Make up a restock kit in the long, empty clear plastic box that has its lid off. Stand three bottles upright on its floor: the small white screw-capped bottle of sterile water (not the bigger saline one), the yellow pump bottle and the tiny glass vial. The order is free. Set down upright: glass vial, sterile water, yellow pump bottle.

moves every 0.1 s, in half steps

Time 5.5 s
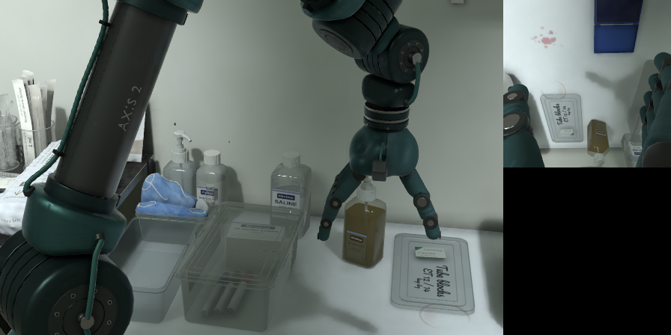C522 R552628517500600500402500518126t500424645i535574647m512574647r488574647l465574647

hold
R495500510500504500500t500503500i500496500m500496500r500496500l500496500
R488502525500510500500t500507500i500493500m500493500r500493500l500493500
R476504548502518502500t500510500i500490500m500490500r500490500l500490500
R464506571502528502500t500511500i500490500m500490500r500490500l500490500
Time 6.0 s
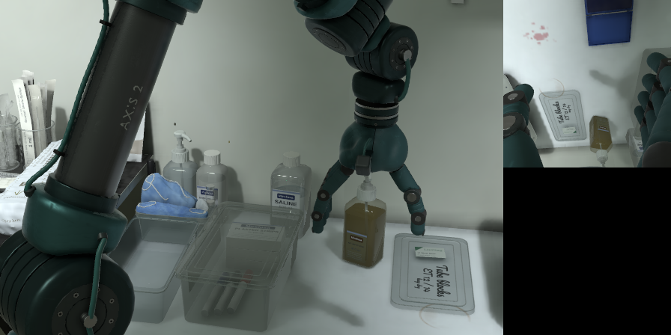C522 R548629525499600501404499528115t500432645i535565647m512565647r488565647l465565647

R455508588502534504500t500509499i500489499m500489499r500489499l500489499
R450510596502536504500t500508499i500489499m500489499r500489499l500489499
R450510598502538504500t500506500i500489500m500489500r500489500l500489500
R448510601504538504500t500506499i500490500m500490500r500490500l500490500
R450508598504538504500t500507499i500489500m500489500r500489500l500489500
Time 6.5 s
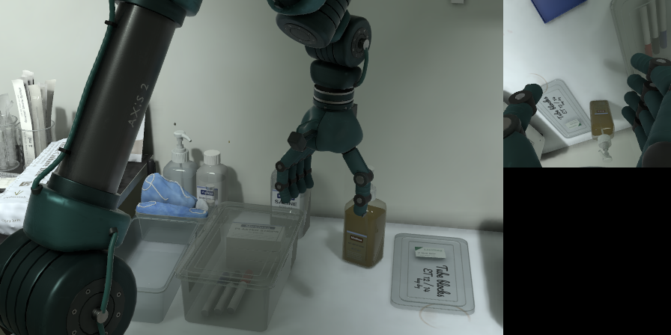C522 R534631551497600503419496559090t500441645i535549647m512549647r488549647l465549647

R448510599504538504500t500508499i500488500m500488500r500488500l500488500
R450510598502540504500t500510500i500488500m500488500r500488500l500488500
R450510598502538504500t500510500i500488500m500488500r500488500l500488500
R448510601504538504500t500511500i500495500m500495500r500495500l500495500
R450508598504538502500t500511500i500495500m500495500r500495500l500495500
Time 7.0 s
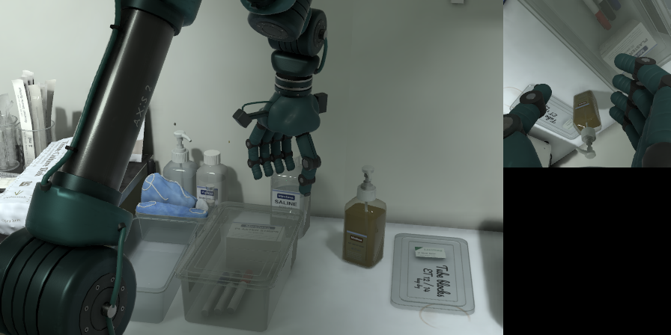C522 R521634578496600506446492584065t500452645i535535647m512535647r488535647l465535647

R450508598504538502500t500511500i500496500m500496500r500496500l500496500
R450510596504538504500t500510500
R450510598504540504500t500511500
R450510600504540504500t500508499i500496500m500496500r500496500l500496500
R450508598504538504500t500501500i500499500m500499500r500499500l500499500
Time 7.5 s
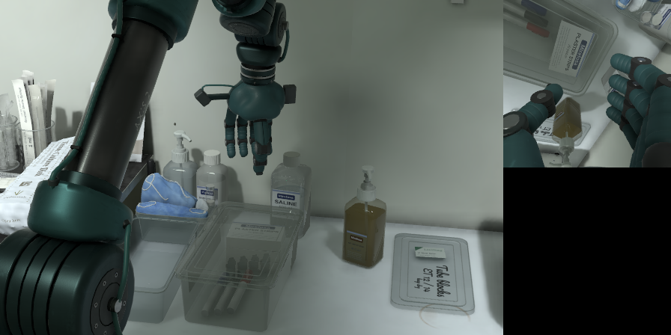C522 R507637605497599510480489597048t500464644i535530647m512530647r488530647l465530647

R450508598504538504500t500502500
R448510599502538504500t500505500i500499500m500499500r500499500l500499500
R450510598502538504500t500503500i500501500m500501500r500501500l500501500
R450510596504538504500
R453508592504536502500
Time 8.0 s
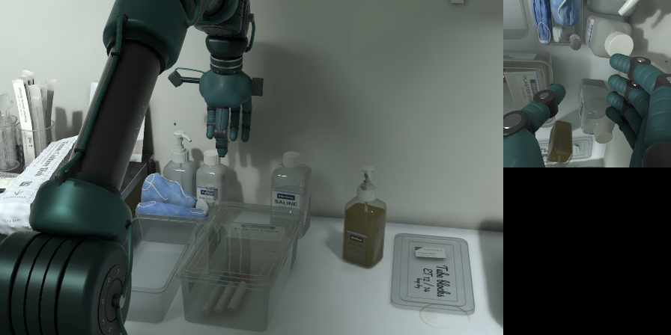C522 R493639632498599513516487598046t500466645i535530647m512530647r488530647l465530647

R462508575502528502500
R472506552502520502500
R484502529502512502500
hold
hold
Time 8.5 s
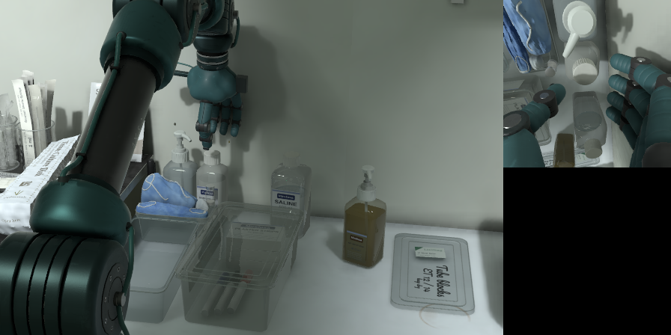C522 R488640642499599514529487595046t500466645i535531647m512531647r488531647l465531647

hold
hold
R500500500
R500504500
R500516500
R498530500
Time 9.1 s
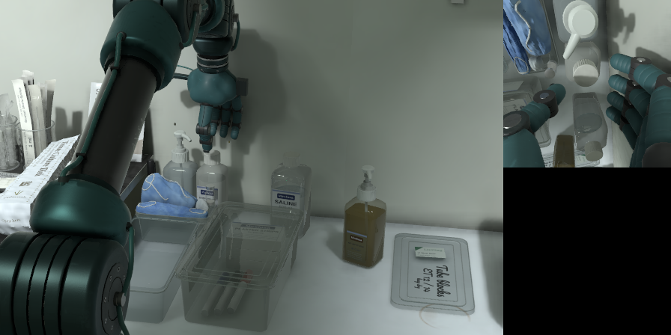C522 R488642642499599514529487595046t500466645i535531647m512531647r488531647l465531647

R496542500
R496546500
R498542500
R500530500
R500516500
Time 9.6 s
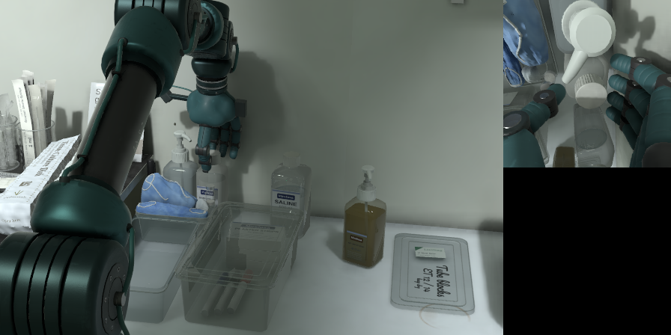C522 R487652642499599514529487595046t500466645i535531647m512531647r488531647l465531647

hold
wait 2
Rt500504500i500496500m500496500r500496500l500496500
Rt500508500i500493500m500493500r500493500l500493500
Rt500511500i500489500m500489500r500489500l500489500
Rt500512500i500488500m500488500r500488500l500488500
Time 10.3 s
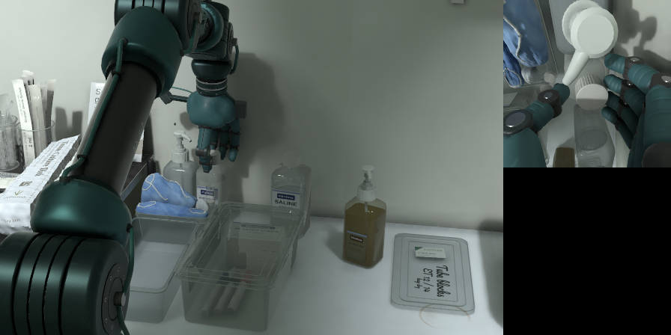C522 R487653642499599515529487595033t500473645i535523647m512524647r488523647l465523647

Rt500513500i500488500m500488500r500488500l500488500
Rt500513500i500489500m500502500r500489500l500489500
Rt500507497i500500499m500497498r500498498l500500499
Rt500517492i500498498m500491496r500493496l500498498
Rt500526485i500495496m500484494r500487493l500495496
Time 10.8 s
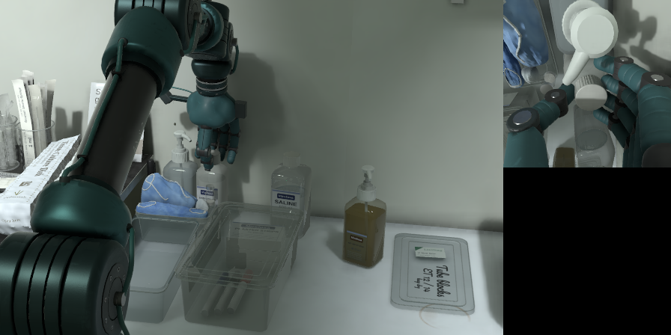C522 R487653642499599514529487595024t500479644i535514645m512522647r488521647l465514645

Rt500527486r500485495
Rt500527486i500492497m500481494r500481494l500492497
Rt500525488m500479494
hold
Ri500499500m500478493r500479493l500499500
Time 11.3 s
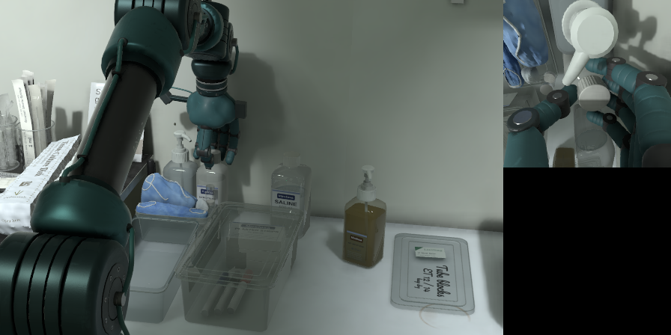C522 R487653642499599515529486595023t500482643i535506642m512524648r488523647l465506642

hold
hold
R504490502
R512476503
R522450500502500500500
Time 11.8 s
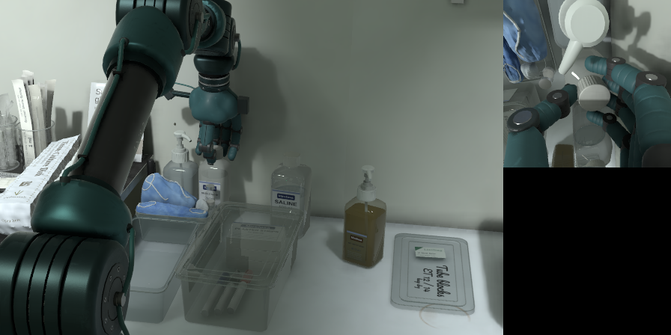C522 R489649642499599514529487595023t500482643i535506642m512523648r488523647l465506642

R528422498
R527402492504498498500
R519398482506496498500
R506396469508494497500t500523489r500478492
R495400458508492497500
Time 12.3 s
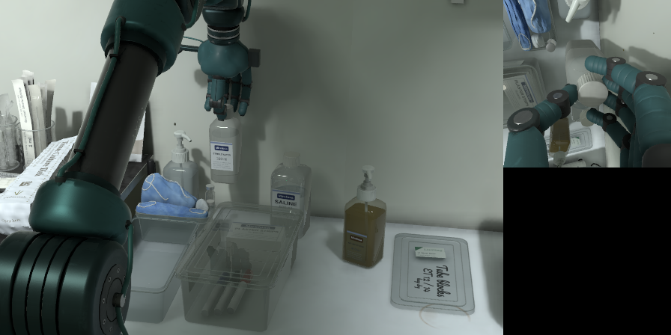C522 R493623637500598520525481595022t500483643i535506642m512524648r488523648l465506642

R478416446508492499500
R465444435506492500500
R452478426500490498500
R443512420496490498500
R439538419494492500500
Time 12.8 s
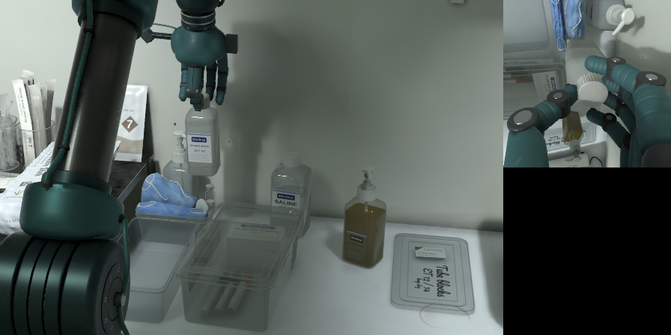C522 R482616618499598522517479596022t500483643i535506642m512523648r488523648l465506642

R439546421494494500500
R440546429494494500500
R442542432492494503500t500522490m500477492
R449534444492494503500
R465522463494496500500
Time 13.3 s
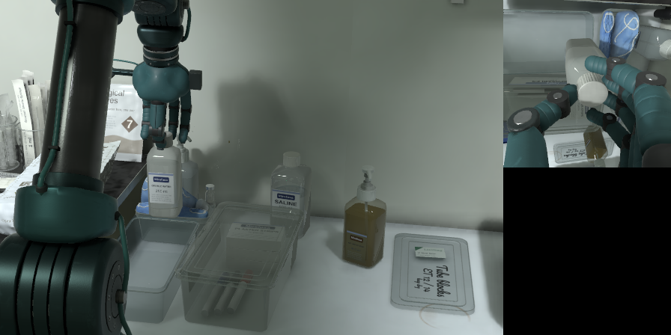C522 R467628601497599516511484598022t500482643i535506642m512523648r488523648l465506642

R478510480
hold
hold
hold
R500500500
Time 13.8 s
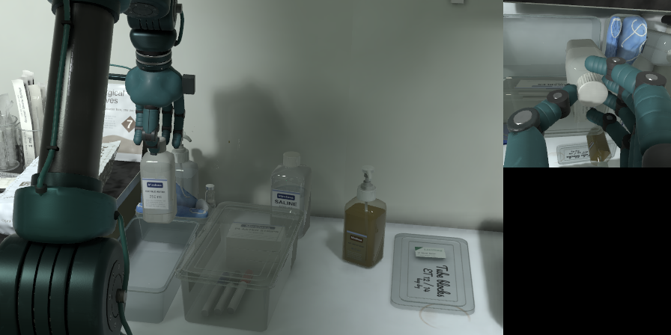C522 R465628599497599515511485598022t500482643i535506642m512523648r488523648l465506642

R500502498
R502512496
R502528494
R502546494
R500558496
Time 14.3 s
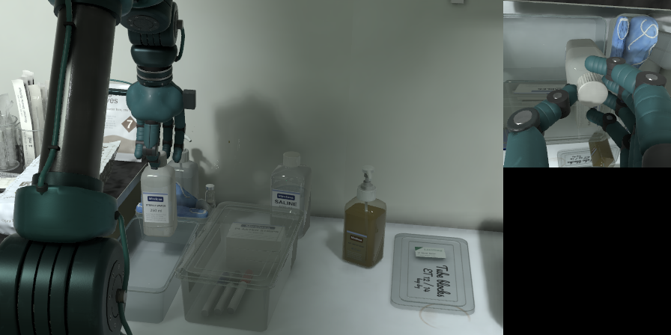C522 R465636598497599515511485598022t500482643i535506642m512523648r488523648l465506642

R500562500
R500558500t500521491m500477491r500477491
R500542498
R500530500
R500520500
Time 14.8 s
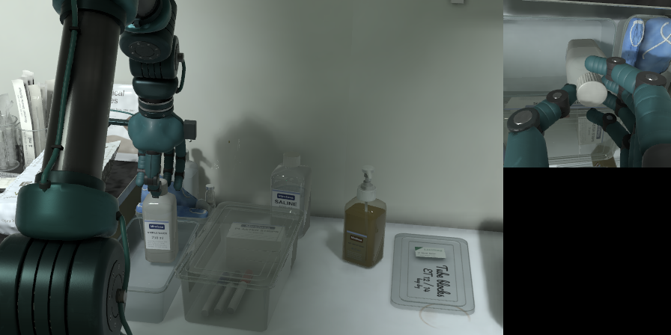C522 R465649598497599515511485598023t500482643i535506642m512523647r488522647l465506642

R500516500
R500508500
hold
hold
R500498500
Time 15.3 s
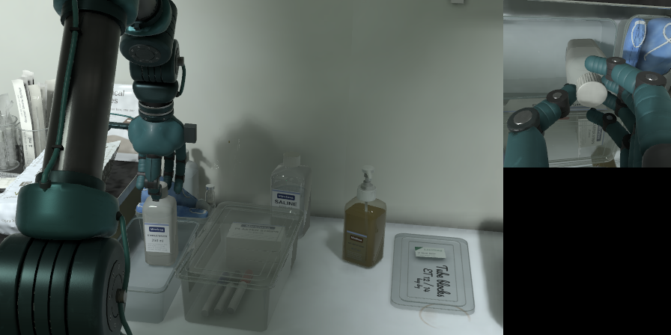C522 R465650598497599515511485598022t500482643i535506642m512523647r488522647l465506642

hold
hold
R500500500
hold
R500498500
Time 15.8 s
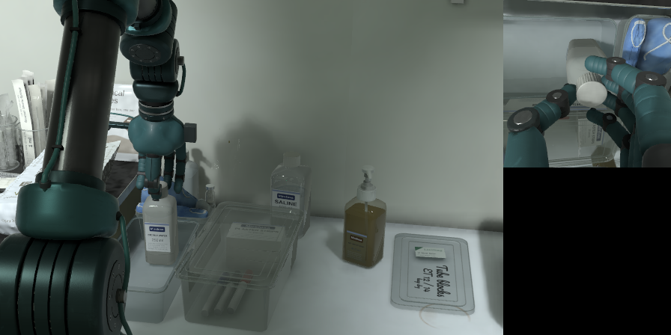C522 R465650598497599515511485598023t500482643i535506642m512523647r488522647l465506642

hold
hold
hold
R500500500t500516494m500484495r500484495
Rt500505499m500495499r500495499
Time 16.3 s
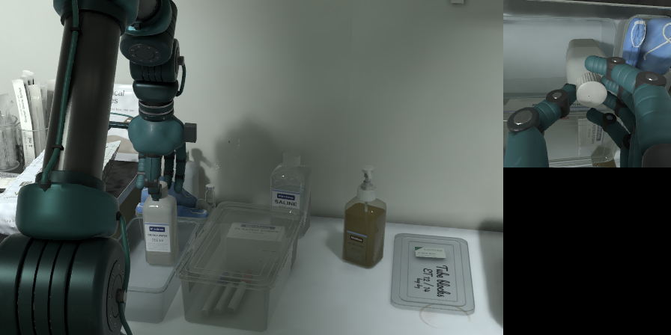C522 R465650598497599515511485598023t500481644i535506642m512523647r488522647l465506642

Rt500499500m500501500r500501500
Ri500501500l500501500
Rt500499499i500502500l500502500
Rm500500499r500500499
Rt500497499i500504500m500503499r500503499l500504500
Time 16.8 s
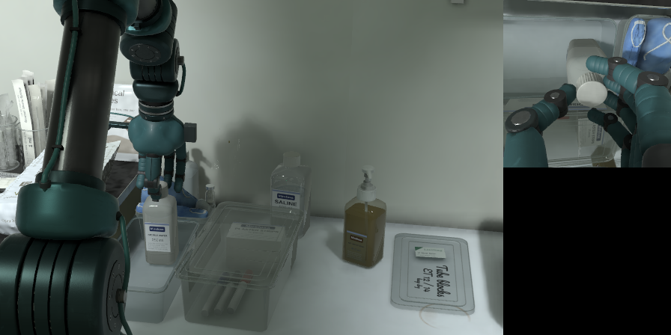C522 R465650598497599515511485598027t500479643i535508642m512525647r488524647l465508642

Rt500492500i500512502m500506499r500506499l500512502
Rt500486500i500519503m500510499r500510499l500519503
Rt500490501i500518503m500507500r500507500l500518503
Ri500513502m500503500r500503500l500513502
hold
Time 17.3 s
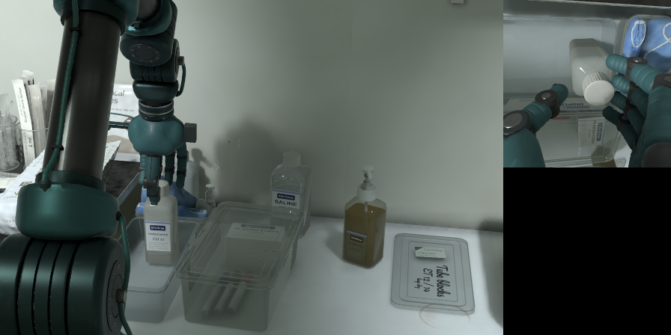C522 R465650598497599515511485598046t500469644i535527646m512534647r488533647l465527646

Ri500503501l500503501
Ri500502501l500502501
hold
hold
R502486500m500499500
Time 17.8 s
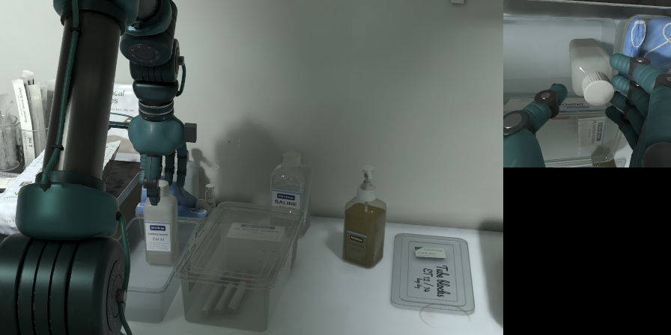C522 R465650598497599515511485598047t500468644i535530647m512534647r488533647l465530647

R506472504500502502500t500501500i500498500m500498500r500498500l500498500
R523456516498510506500t500504500i500495500m500495500r500495500l500495500
R545450530497518508500i500495500m500492500r500491500l500495500
R560464545497526512500t500504500i500495500m500489500r500490500l500495500
R565490559495532516500t500504500i500495500m500495500r500495500l500495500
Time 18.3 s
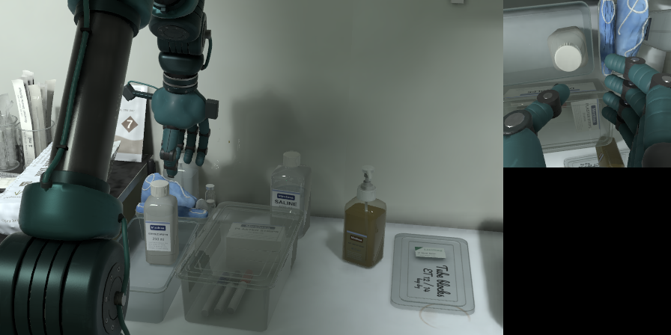C522 R475639606492599514527489596035t500472644i535525647m512525647r488524647l465525647

R554522568495534518500t500504500i500496500m500495500r500495500l500496500
R540544573495534518500t500504500i500497500m500497500l500497500
R534550570497532516500t500502500i500499500m500498500r500499500l500499500
R536546567497530514500t500509498i500496499m500495499r500496499l500496499
R532530552497522512500t500502500i500499500m500499500r500499500l500499500
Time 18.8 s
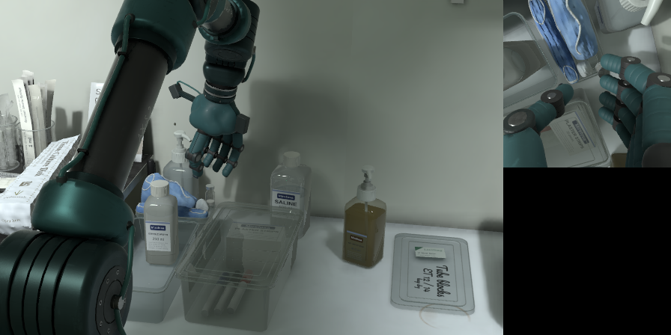C522 R486650624481597514555499583025t500477644i535520646m512520646r488521646l465520646

R523516534499514508500t500504499i500498499m500498499r500497499l500498499
R513506517500508504500t500499501i500501500m500501500r500501500l500501500
hold
hold
hold
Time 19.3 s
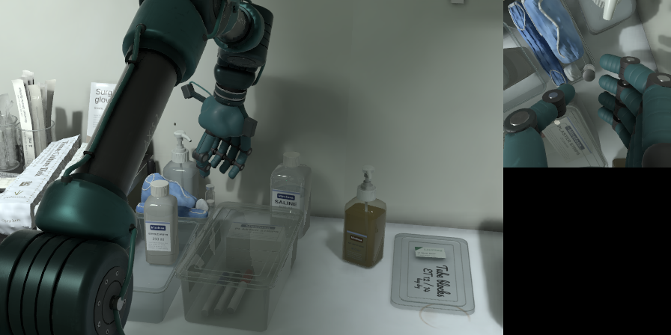C522 R489651627479597514559501581025t500477644i535521646m512520646r488521646l465521646

R498514502
R494532504
R492544505
R494548504
R496544502
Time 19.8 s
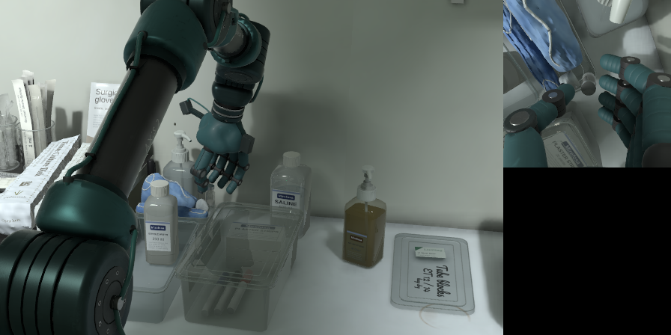C522 R487661629479597514559501581026t500477644i535521646m512521646r488521646l465521646

R498532502
R498518500
hold
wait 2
Rt500503500i500498500m500497500r500498500l500498500
Rt500505500i500496500m500496500r500496500l500496500
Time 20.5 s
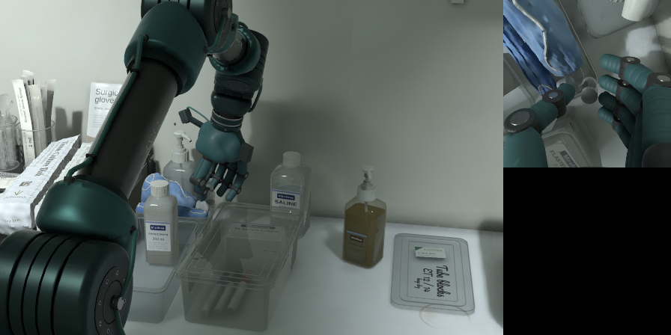C522 R487664629479597514559501581024t500478644i535520646m512520646r488520646l465520646

hold
Rt500505500i500496500m500496500r500496500l500496500
Rt500505500i500496500m500496500r500496500l500496500
Rt500505500i500496500m500496500r500496500l500496500
Rt500505500i500496500m500496500r500496500l500496500
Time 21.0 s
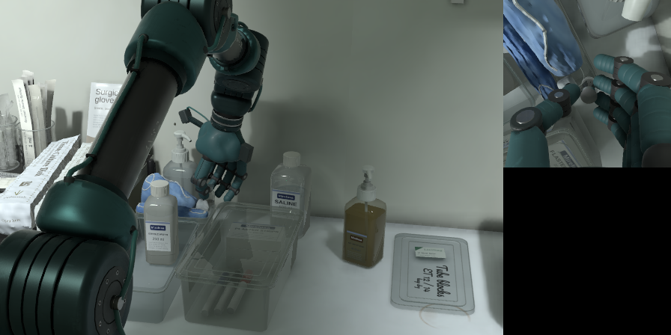C522 R487664629479597514559501581013t500483644i535514646m512514646r488515646l465514646

Rt500505500i500496500m500496500r500496500l500496500
Rt500499500i500496500m500495500r500501500l500496500
Rt500499500i500496501m500501500r500501500l500496501
Ri500496501m500501500l500496501
Ri500495500l500495500
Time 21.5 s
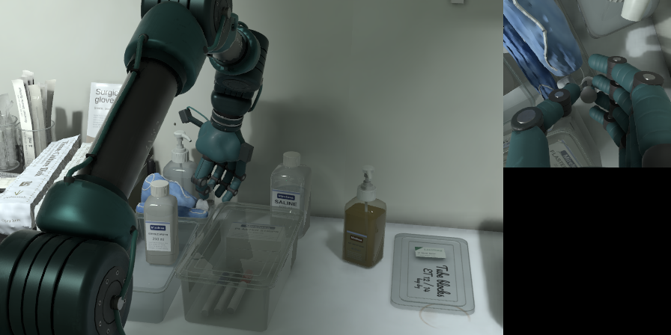C522 R487664629479597514559501581013t500483645i535509647m512514647r488515647l465509647

Ri500494500l500494500
Ri500494500l500494500
Ri500494500l500494500
Rt500503499i500499499m500498499r500499499l500499499
Rt500506498i500499498m500497499r500497499l500499498
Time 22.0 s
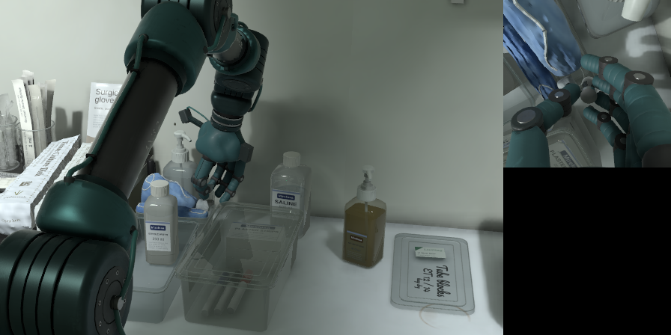C522 R487664629479597514559501581012t500484645i535502647m512513647r488515646l465502647

Ri500500499l500500499
hold
Rt500506498m500497499
Rt500507498i500499500m500496499l500499500
hold
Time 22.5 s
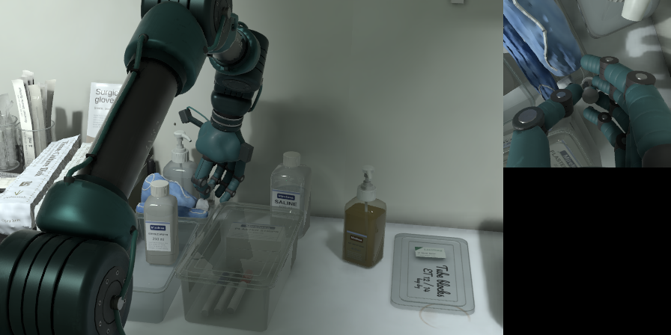C522 R487664629479597514559501581010t500486644i535502646m512513647r488515646l465502646

Rr500497499
R504494500
R508482497r500496499
R509462487502496500500
R504444474502492500500
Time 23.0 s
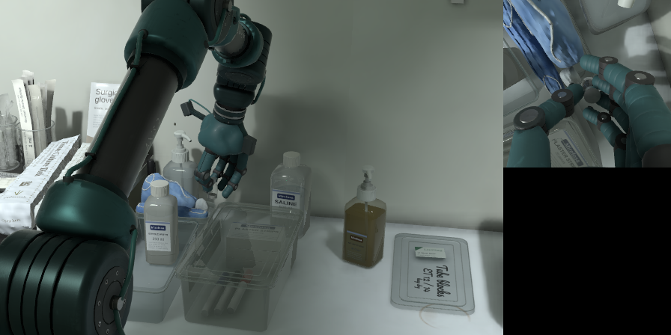C522 R488658627478597515557500582009t500487644i535502646m512513647r488515647l465502646

R494432456502486500500
R481430443502480500500
R475430434502478500500
R470440430502478500500t500506498i500499500r500495499l500499500
R468454422502474498500t500507497i500499499m500495498l500499499
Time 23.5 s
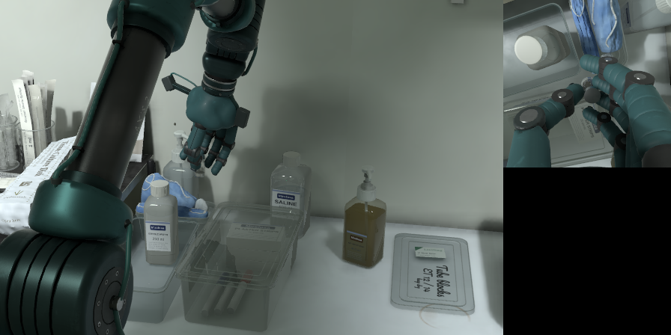C522 R482641610477596513541497591009t500487644i535501646m512513647r488515647l465501646

R463474417502472498500t500508496r500494498
R461498415502474500500t500508497i500499499m500494498l500499499
R459520415502476500500t500506497
R459538419500476500500t500505498m500495498r500495498
R458548423500476500500i500500501m500495499l500500501
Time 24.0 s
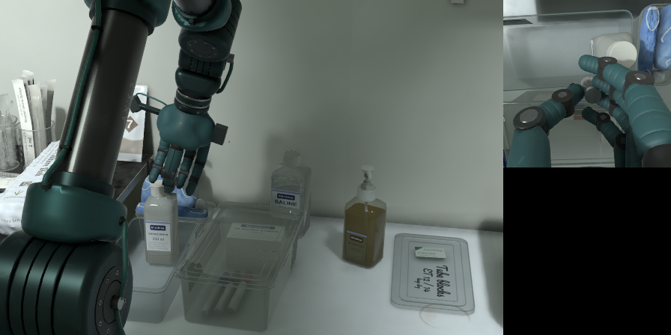C522 R471644587475596510518495598009t500487644i535500645m512513647r488515647l465500645

R458550433502478500500
R455554445502480498500
R461548463502484498500
R470536480500488500500
R483522489500492500500
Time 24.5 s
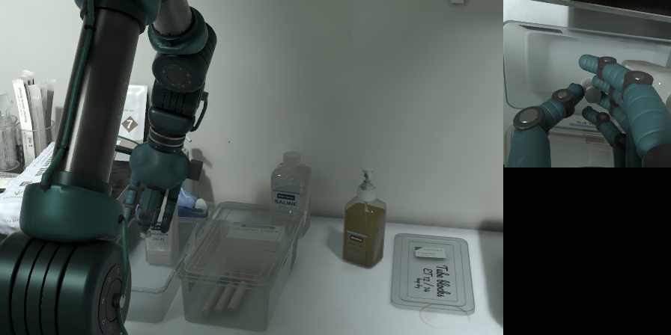C522 R462657576474596507503494600009t500487644i535500646m512513647r488515647l465500646

hold
hold
R500500502
hold
hold
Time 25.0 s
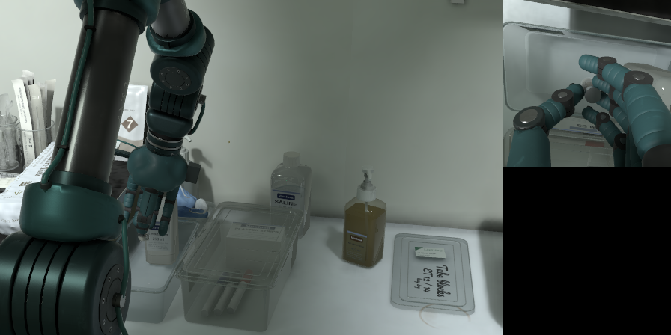C522 R461657576474596507502493600009t500487644i535500646m512513647r488515647l465500646

R500514500
R498530500
R498548500
R500560500
R500564500
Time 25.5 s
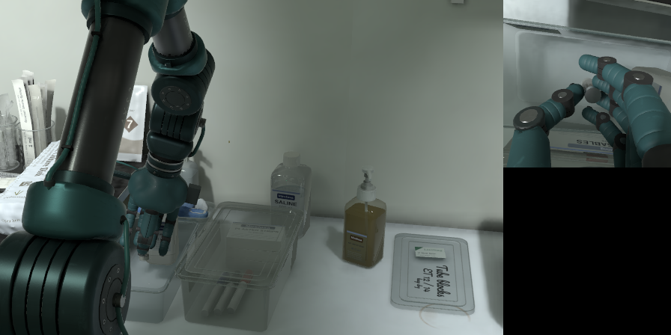C522 R461669576474596507502494600009t500487644i535500646m512513647r488515647l465500646

R500560500
R500550500
R500534498
R500524500
R500518500
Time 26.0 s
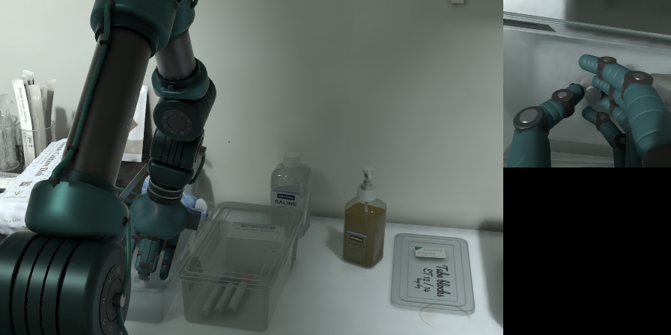C522 R461679576474596507502494600009t500487644i535500646m512513647r488515647l465500646

R500510500
hold
hold
Rt500504499r500496499
Rt500501500m500499500r500499500
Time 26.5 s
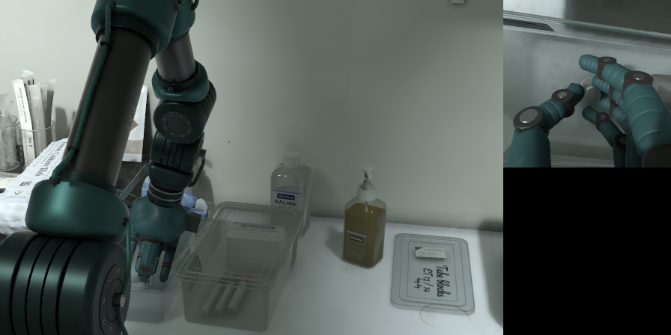C522 R461680576474596507502493600009t500487644i535500646m512513647r488515647l465500646

Rt500499500m500501500r500501500
Ri500501500l500501500
Rt500499500i500502500m500501500r500501500l500502500
Rt500499500m500502500r500501500
Rt500497500i500504500m500504500r500504500l500504500
Rt500492500i500509501m500508500r500508500l500509501
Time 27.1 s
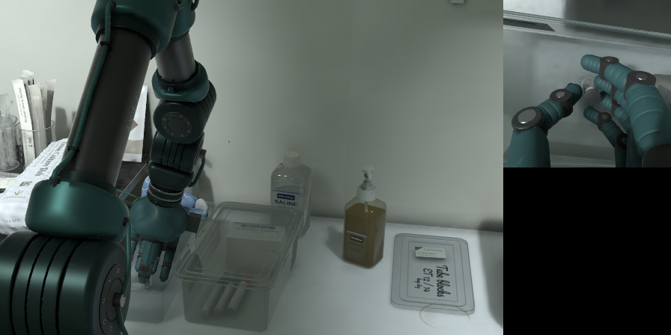C522 R461680576474596507502493600014t500485644i535503646m512516647r488518647l465503646

Rt500489500i500515501m500510500r500509500l500515501
Rt500492500i500515500m500505499r500505499l500515500
Rt500496500i500511500m500500499r500500499l500511500
Rt500499500
Rt500501500m500498500r500497500
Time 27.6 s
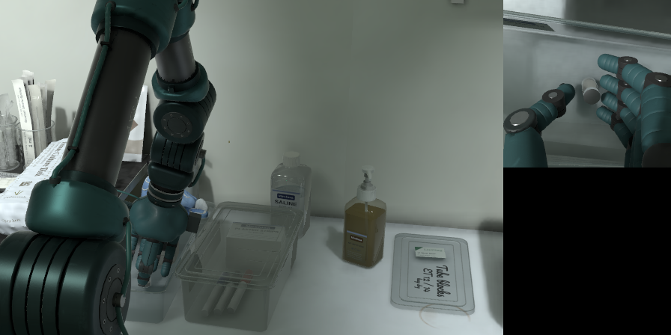C522 R461680576474596507502493600026t500477644i535519646m512521646r488522646l465519646

Rr500497500
Rr500497500
Ri500501500l500501500
hold
R500498500
R500482500
R500462500
R504434500500502500500
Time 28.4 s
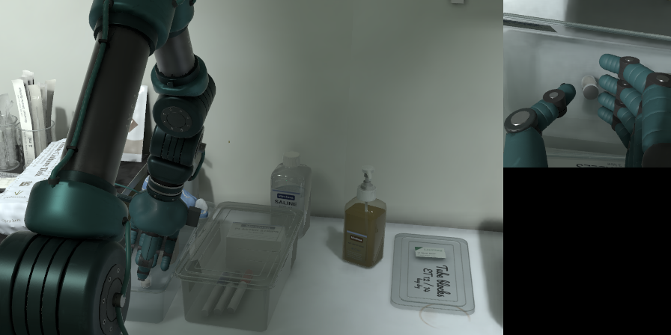C522 R461676576474596507502493600024t500478644i535520646m512520647r488520646l465520646

R512414499t500498500i500502500m500502500r500502500l500502500
R532404499500508498500t500494500i500506500m500506500r500506500l500506500
R552412500498512494500t500491500i500509500m500509500r500509500l500509500
R570418502497516492500t500488500i500511500m500511500r500511500l500511500
R583428503497518492500
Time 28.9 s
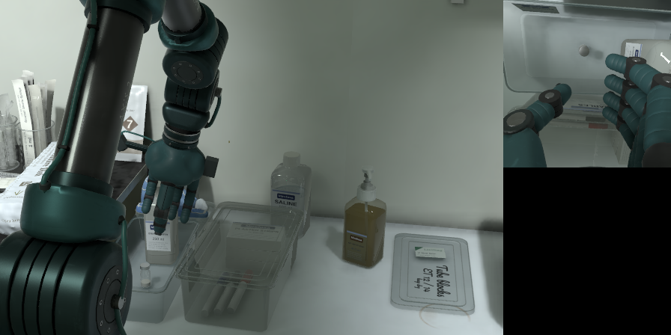C522 R472652576478597508511494599038t500471644i535528646m512528647r488528646l465528646

R589440511499518492500
R594450520497518492500
R599464528497518492500
R601472534497518492500
R601478536499518492500
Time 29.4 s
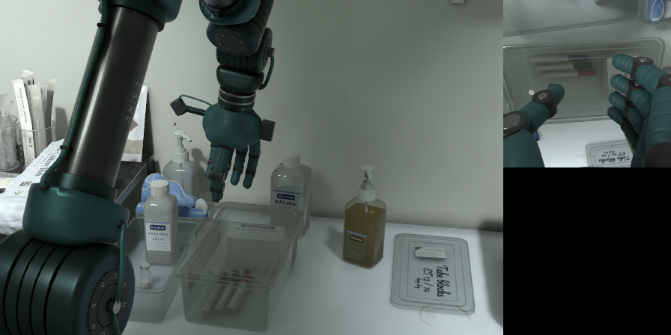C522 R498640582487599510527494596049t500465644i535533646m512533647r488532646l465533646

R603478538499518492500
R603478538497518492500
R601476538497518492500
R601476538499518492500
R599478536499516492500
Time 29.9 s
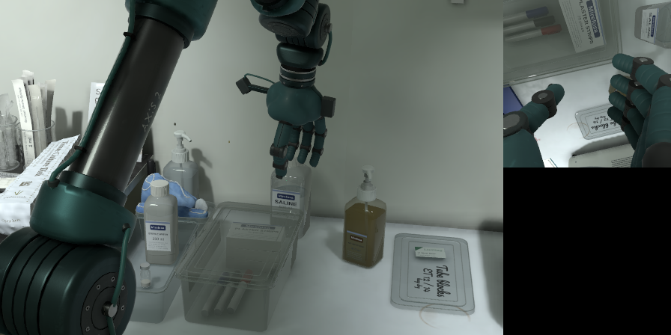C522 R526633592495599510543494590050t500465644i535533646m512533647r488532646l465533646

R601478536499516490500
R601482536499518490500
R599496534499518492500
R587514529499516492500
R564522519500512494500
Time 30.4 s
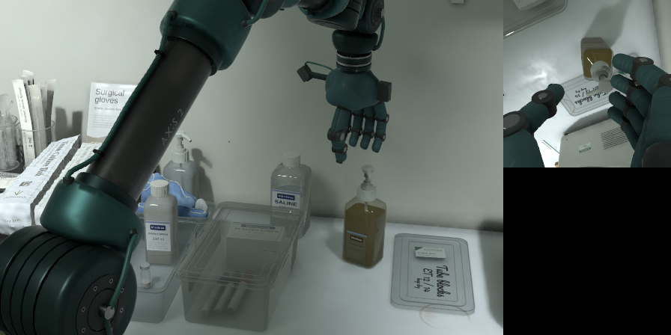C522 R553631601503600508556491582050t500465644i535533646m512533647r488533646l465533646

R539522511500508496500
R518514505
R506506502500502498500
R500500500
hold
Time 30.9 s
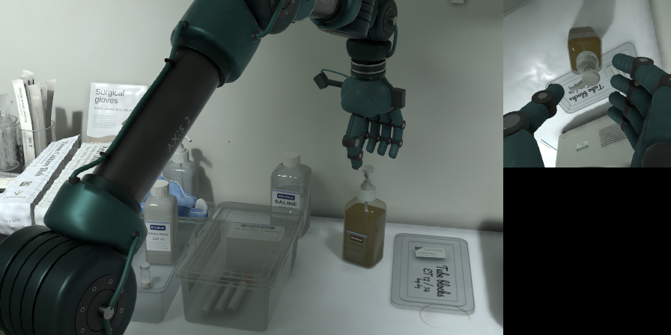C522 R559634602505600508559491580050t500465644i535533646m512533647r488533646l465533646

hold
hold
R500514502
R502528504
R502536504
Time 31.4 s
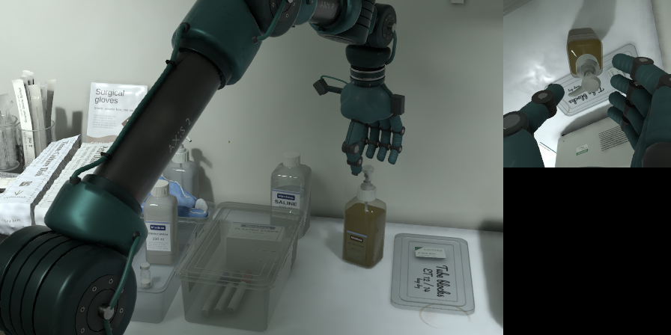C522 R559638603506600508559490580050t500465644i535533646m512533647r488533646l465533646

R502536502
R502538502
R502538502
R500536500
R500534500
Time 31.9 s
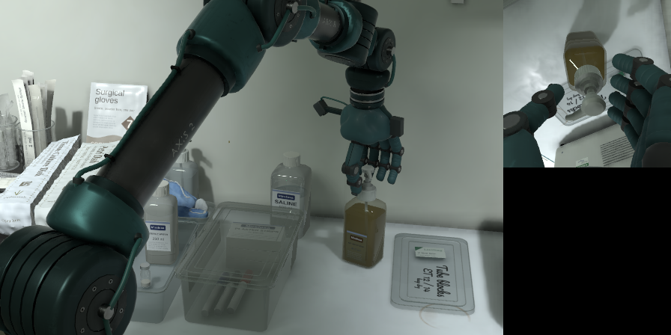C522 R559648603506600508559491580050t500465644i535533646m512533647r488533646l465533646

R500532500
R500526500
R500516500
hold
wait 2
Rt500503500i500497500m500496500r500497500l500497500
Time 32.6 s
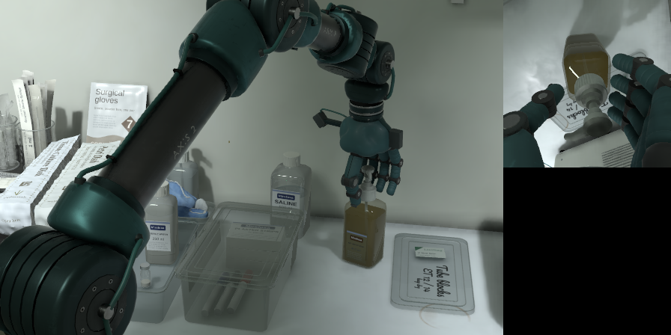C522 R559653603506600508559490580050t500465644i535533646m512533647r488532646l465533646

Rt500507500i500493500m500493500r500494500l500493500
Rt500510500i500490500m500490500r500490500l500490500
Rt500512500i500488500m500489500r500489500l500488500
Rt500512500i500488500m500488500r500489500l500488500
Rt500512500i500488500m500498500r500501500l500488500
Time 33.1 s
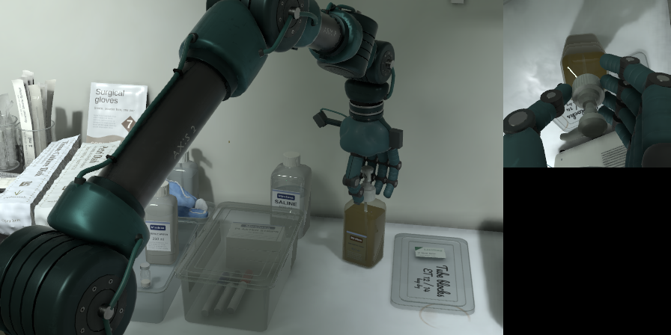C522 R559653603506600508559490580028t500475645i535519647m512521647r488522647l465519647

Rt500507500i500493500m500499500r500499500l500493500
Rt500510496i500499499m500495498r500495498l500499499
Rt500519491i500497497m500486495r500486496l500497497
Rt500526486i500494496m500482494r500482495l500494496
Rr500483495
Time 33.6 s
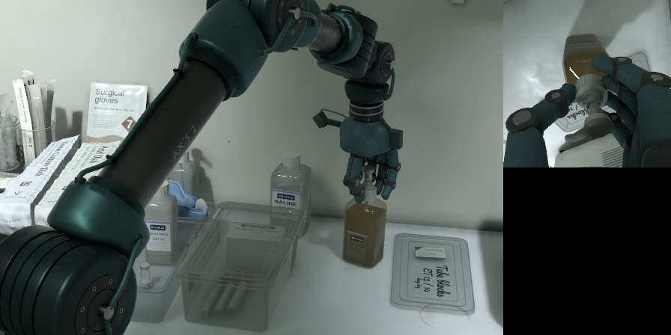C522 R559653603506600508559490580025t500481643i535511644m512523647r488524647l465511644

Rt500526487i500493498m500480494r500480494l500493498
Ri500496499l500496499
hold
hold
R493486493
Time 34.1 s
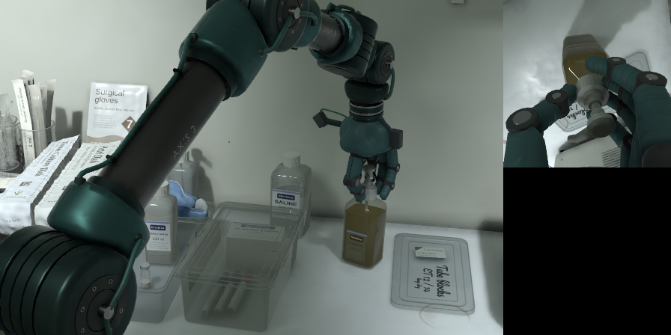C522 R559653603506600508559490580025t500481643i535506642m512523647r488524647l465506642

R485472485
R474448476500498500500
R463428467500496500500
R453416462500494500500
R447416460500492500500t500524488r500479493
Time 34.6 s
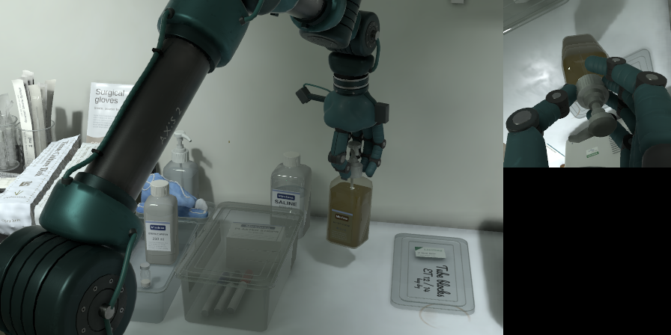C522 R549637595506599508556490582025t500481643i535506642m512524648r488525647l465506642

R445418460500492500500
R445420460500490500500
R436426459500490500500
R429434460500490500500
R419446462500488500500
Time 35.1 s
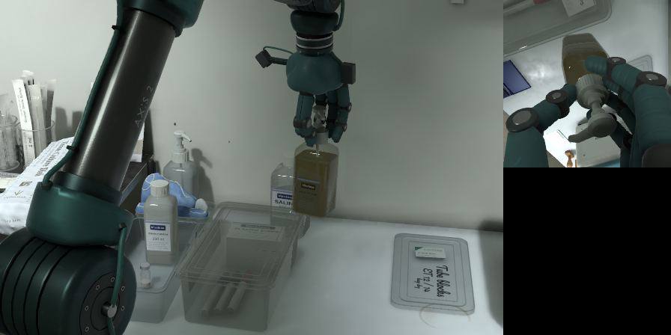C522 R532617584506599510548489587025t500481643i535506642m512524648r488525647l465506642

R411458463500488500500
R405474468498488502500t500524489m500478492r500478493
R403488472500488502500
R400496474500490500500
R398502474500490500500
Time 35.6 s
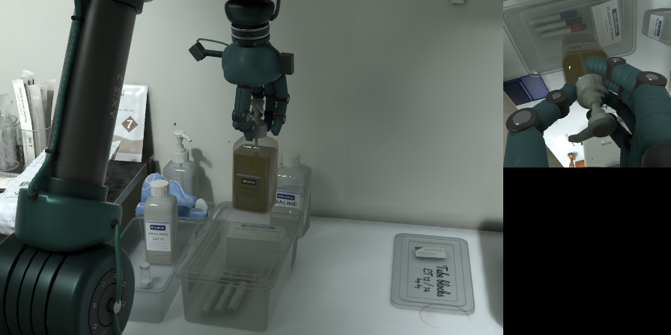C522 R505613576505599510539489592025t500481643i535506642m512523648r488524647l465506642

R398506474500490500500
R401510472500490502500
R401516470500488502500
R405522470500488500500
R407528467500490500500
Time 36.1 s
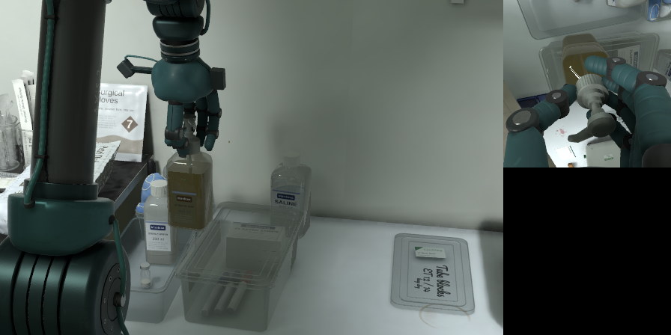C522 R478618568504599511529488595025t500481643i535506642m512523648r488524647l465506642

R407534465500490500500
R417536467500490502500
R427538470500490502500
R448530476
R464520483500496500500t500523489
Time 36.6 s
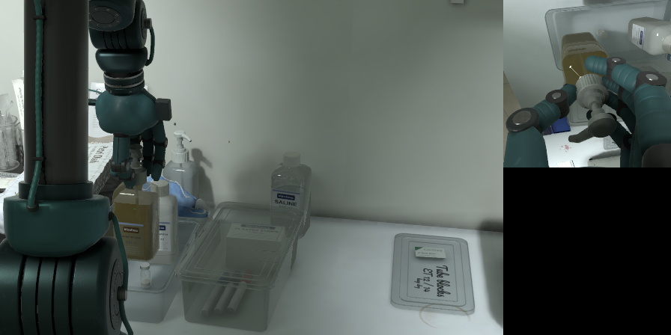C522 R459628560503599512522488597025t500481643i535506642m512523648r488524647l465506642

R483508491
hold
hold
R502510502
R504526504
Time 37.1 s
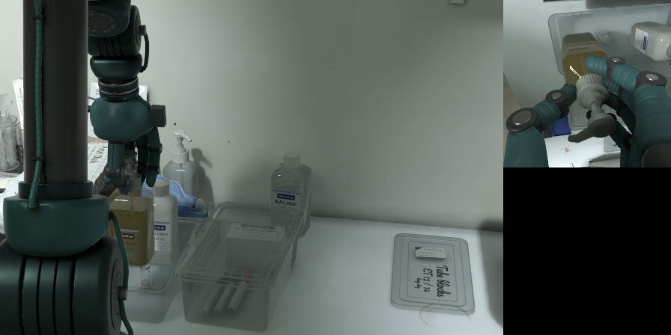C522 R458631560503599512521488597025t500481643i535506642m512523647r488524647l465506642

R504546504
R502558502
R500562500
R500560500t500523490r500478492
R500546500
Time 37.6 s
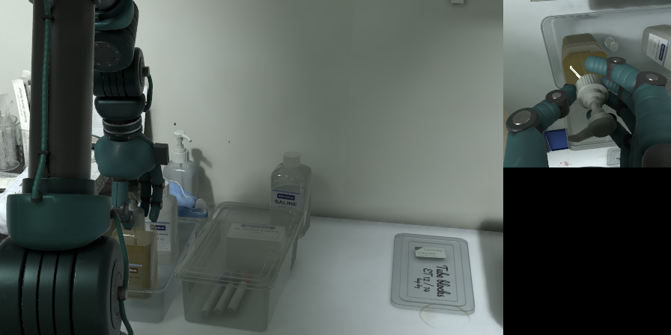C522 R459647560503599511521488597025t500481643i535506642m512523647r488524647l465506642

R500530500
R500522500
R500516500
hold
hold
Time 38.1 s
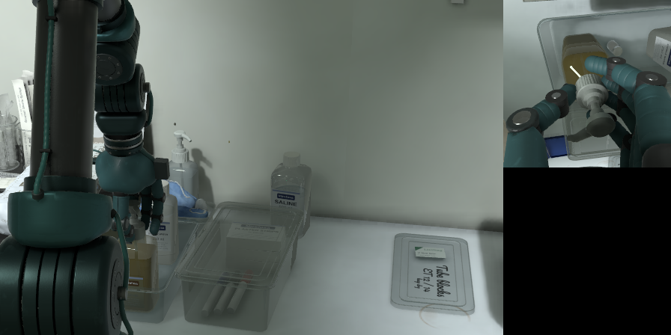C522 R459652560503599512521488597025t500481643i535506642m512523647r488524647l465506642

hold
R500502500t500518493m500484494r500483494
Rt500506498m500494499r500494499
Rt500499500m500501500r500501500
Ri500501500l500501500
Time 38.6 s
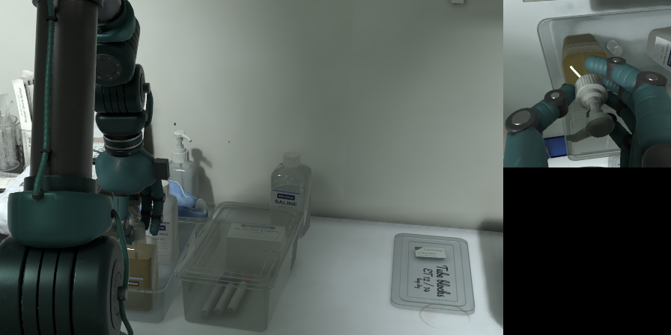C522 R459652560503599512521488597028t500479644i535506642m512524648r488526647l465506642

Ri500502500m500501500r500501500l500502500
Rt500499500m500501500r500501500
R500500500t500497500i500504501m500503500r500503500l500504501
Rt500492500i500511502m500506499r500507499l500511502
Rt500487500i500519503m500508499r500509499l500519503
Rt500486500i500520503m500507499l500520503
Rt500492501m500503500r500503500
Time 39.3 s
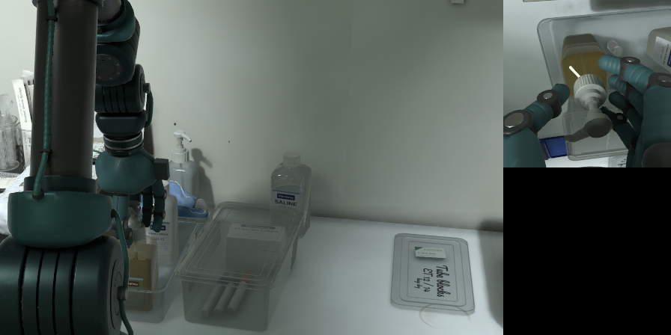C522 R459652560503599512521488597045t500469644i535523645m512532647r488534647l465523645

Ri500509501l500509501
Rt500499500r500498500
hold
Ri500501501r500498500l500501501
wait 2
R500488500
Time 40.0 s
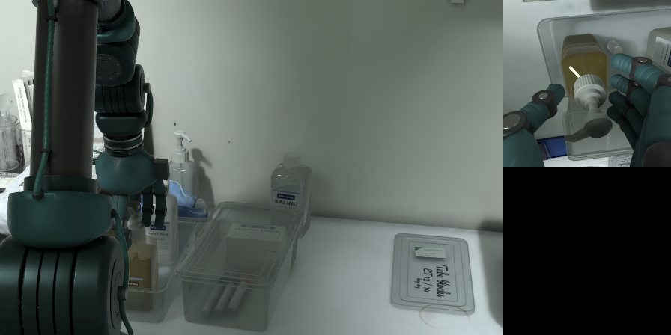C522 R459652560503599512521488597049t500466644i535532647m512532647r488532647l465532647

R500474500
R500454500
R500436498t500498500i500502500m500501500r500501500l500502500
R499422490t500495500i500506500m500505500r500505500l500506500
R501418482t500491500i500509500m500508500r500508500l500509500
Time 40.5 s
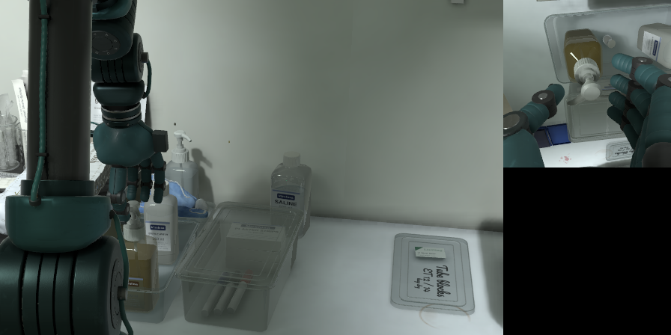C522 R459638559503599512521488597050t500465644i535533647m512533647r488533647l465533647

R500428472t500490500i500510500m500510500r500510500l500510500
R499440464
R500458470
R498472478
R499488490
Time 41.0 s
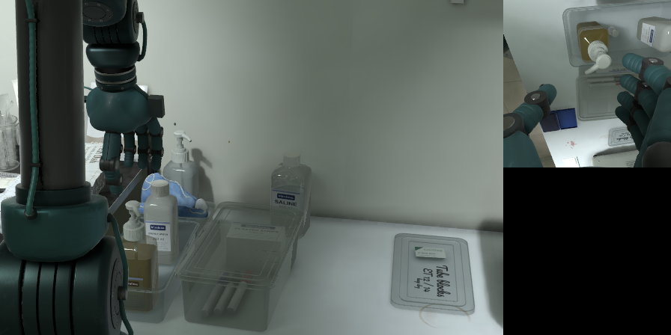C522 R458623552503599512521488597068t500456644i535543647m512543647r488543647l465543647

hold
hold
R500500500
hold
hold
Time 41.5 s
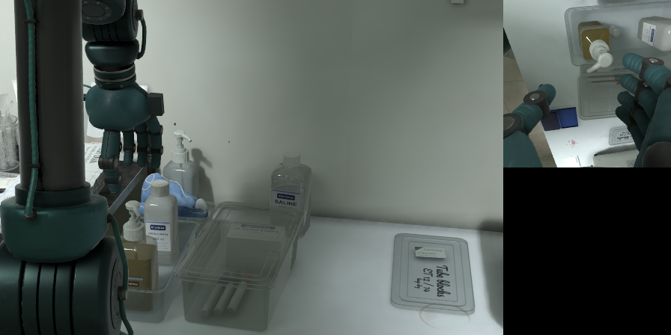C522 R458623551503599512521488597069t500455644i535543647m512543647r488543647l465543647

hold
hold
hold
hold
hold
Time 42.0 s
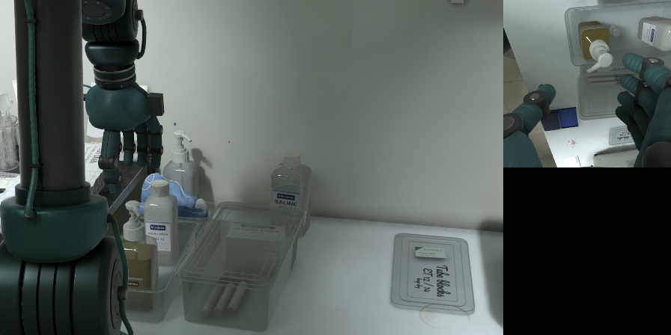C522 R458623551503599512521488597069t500455644i535543647m512543647r488543647l465543647

done
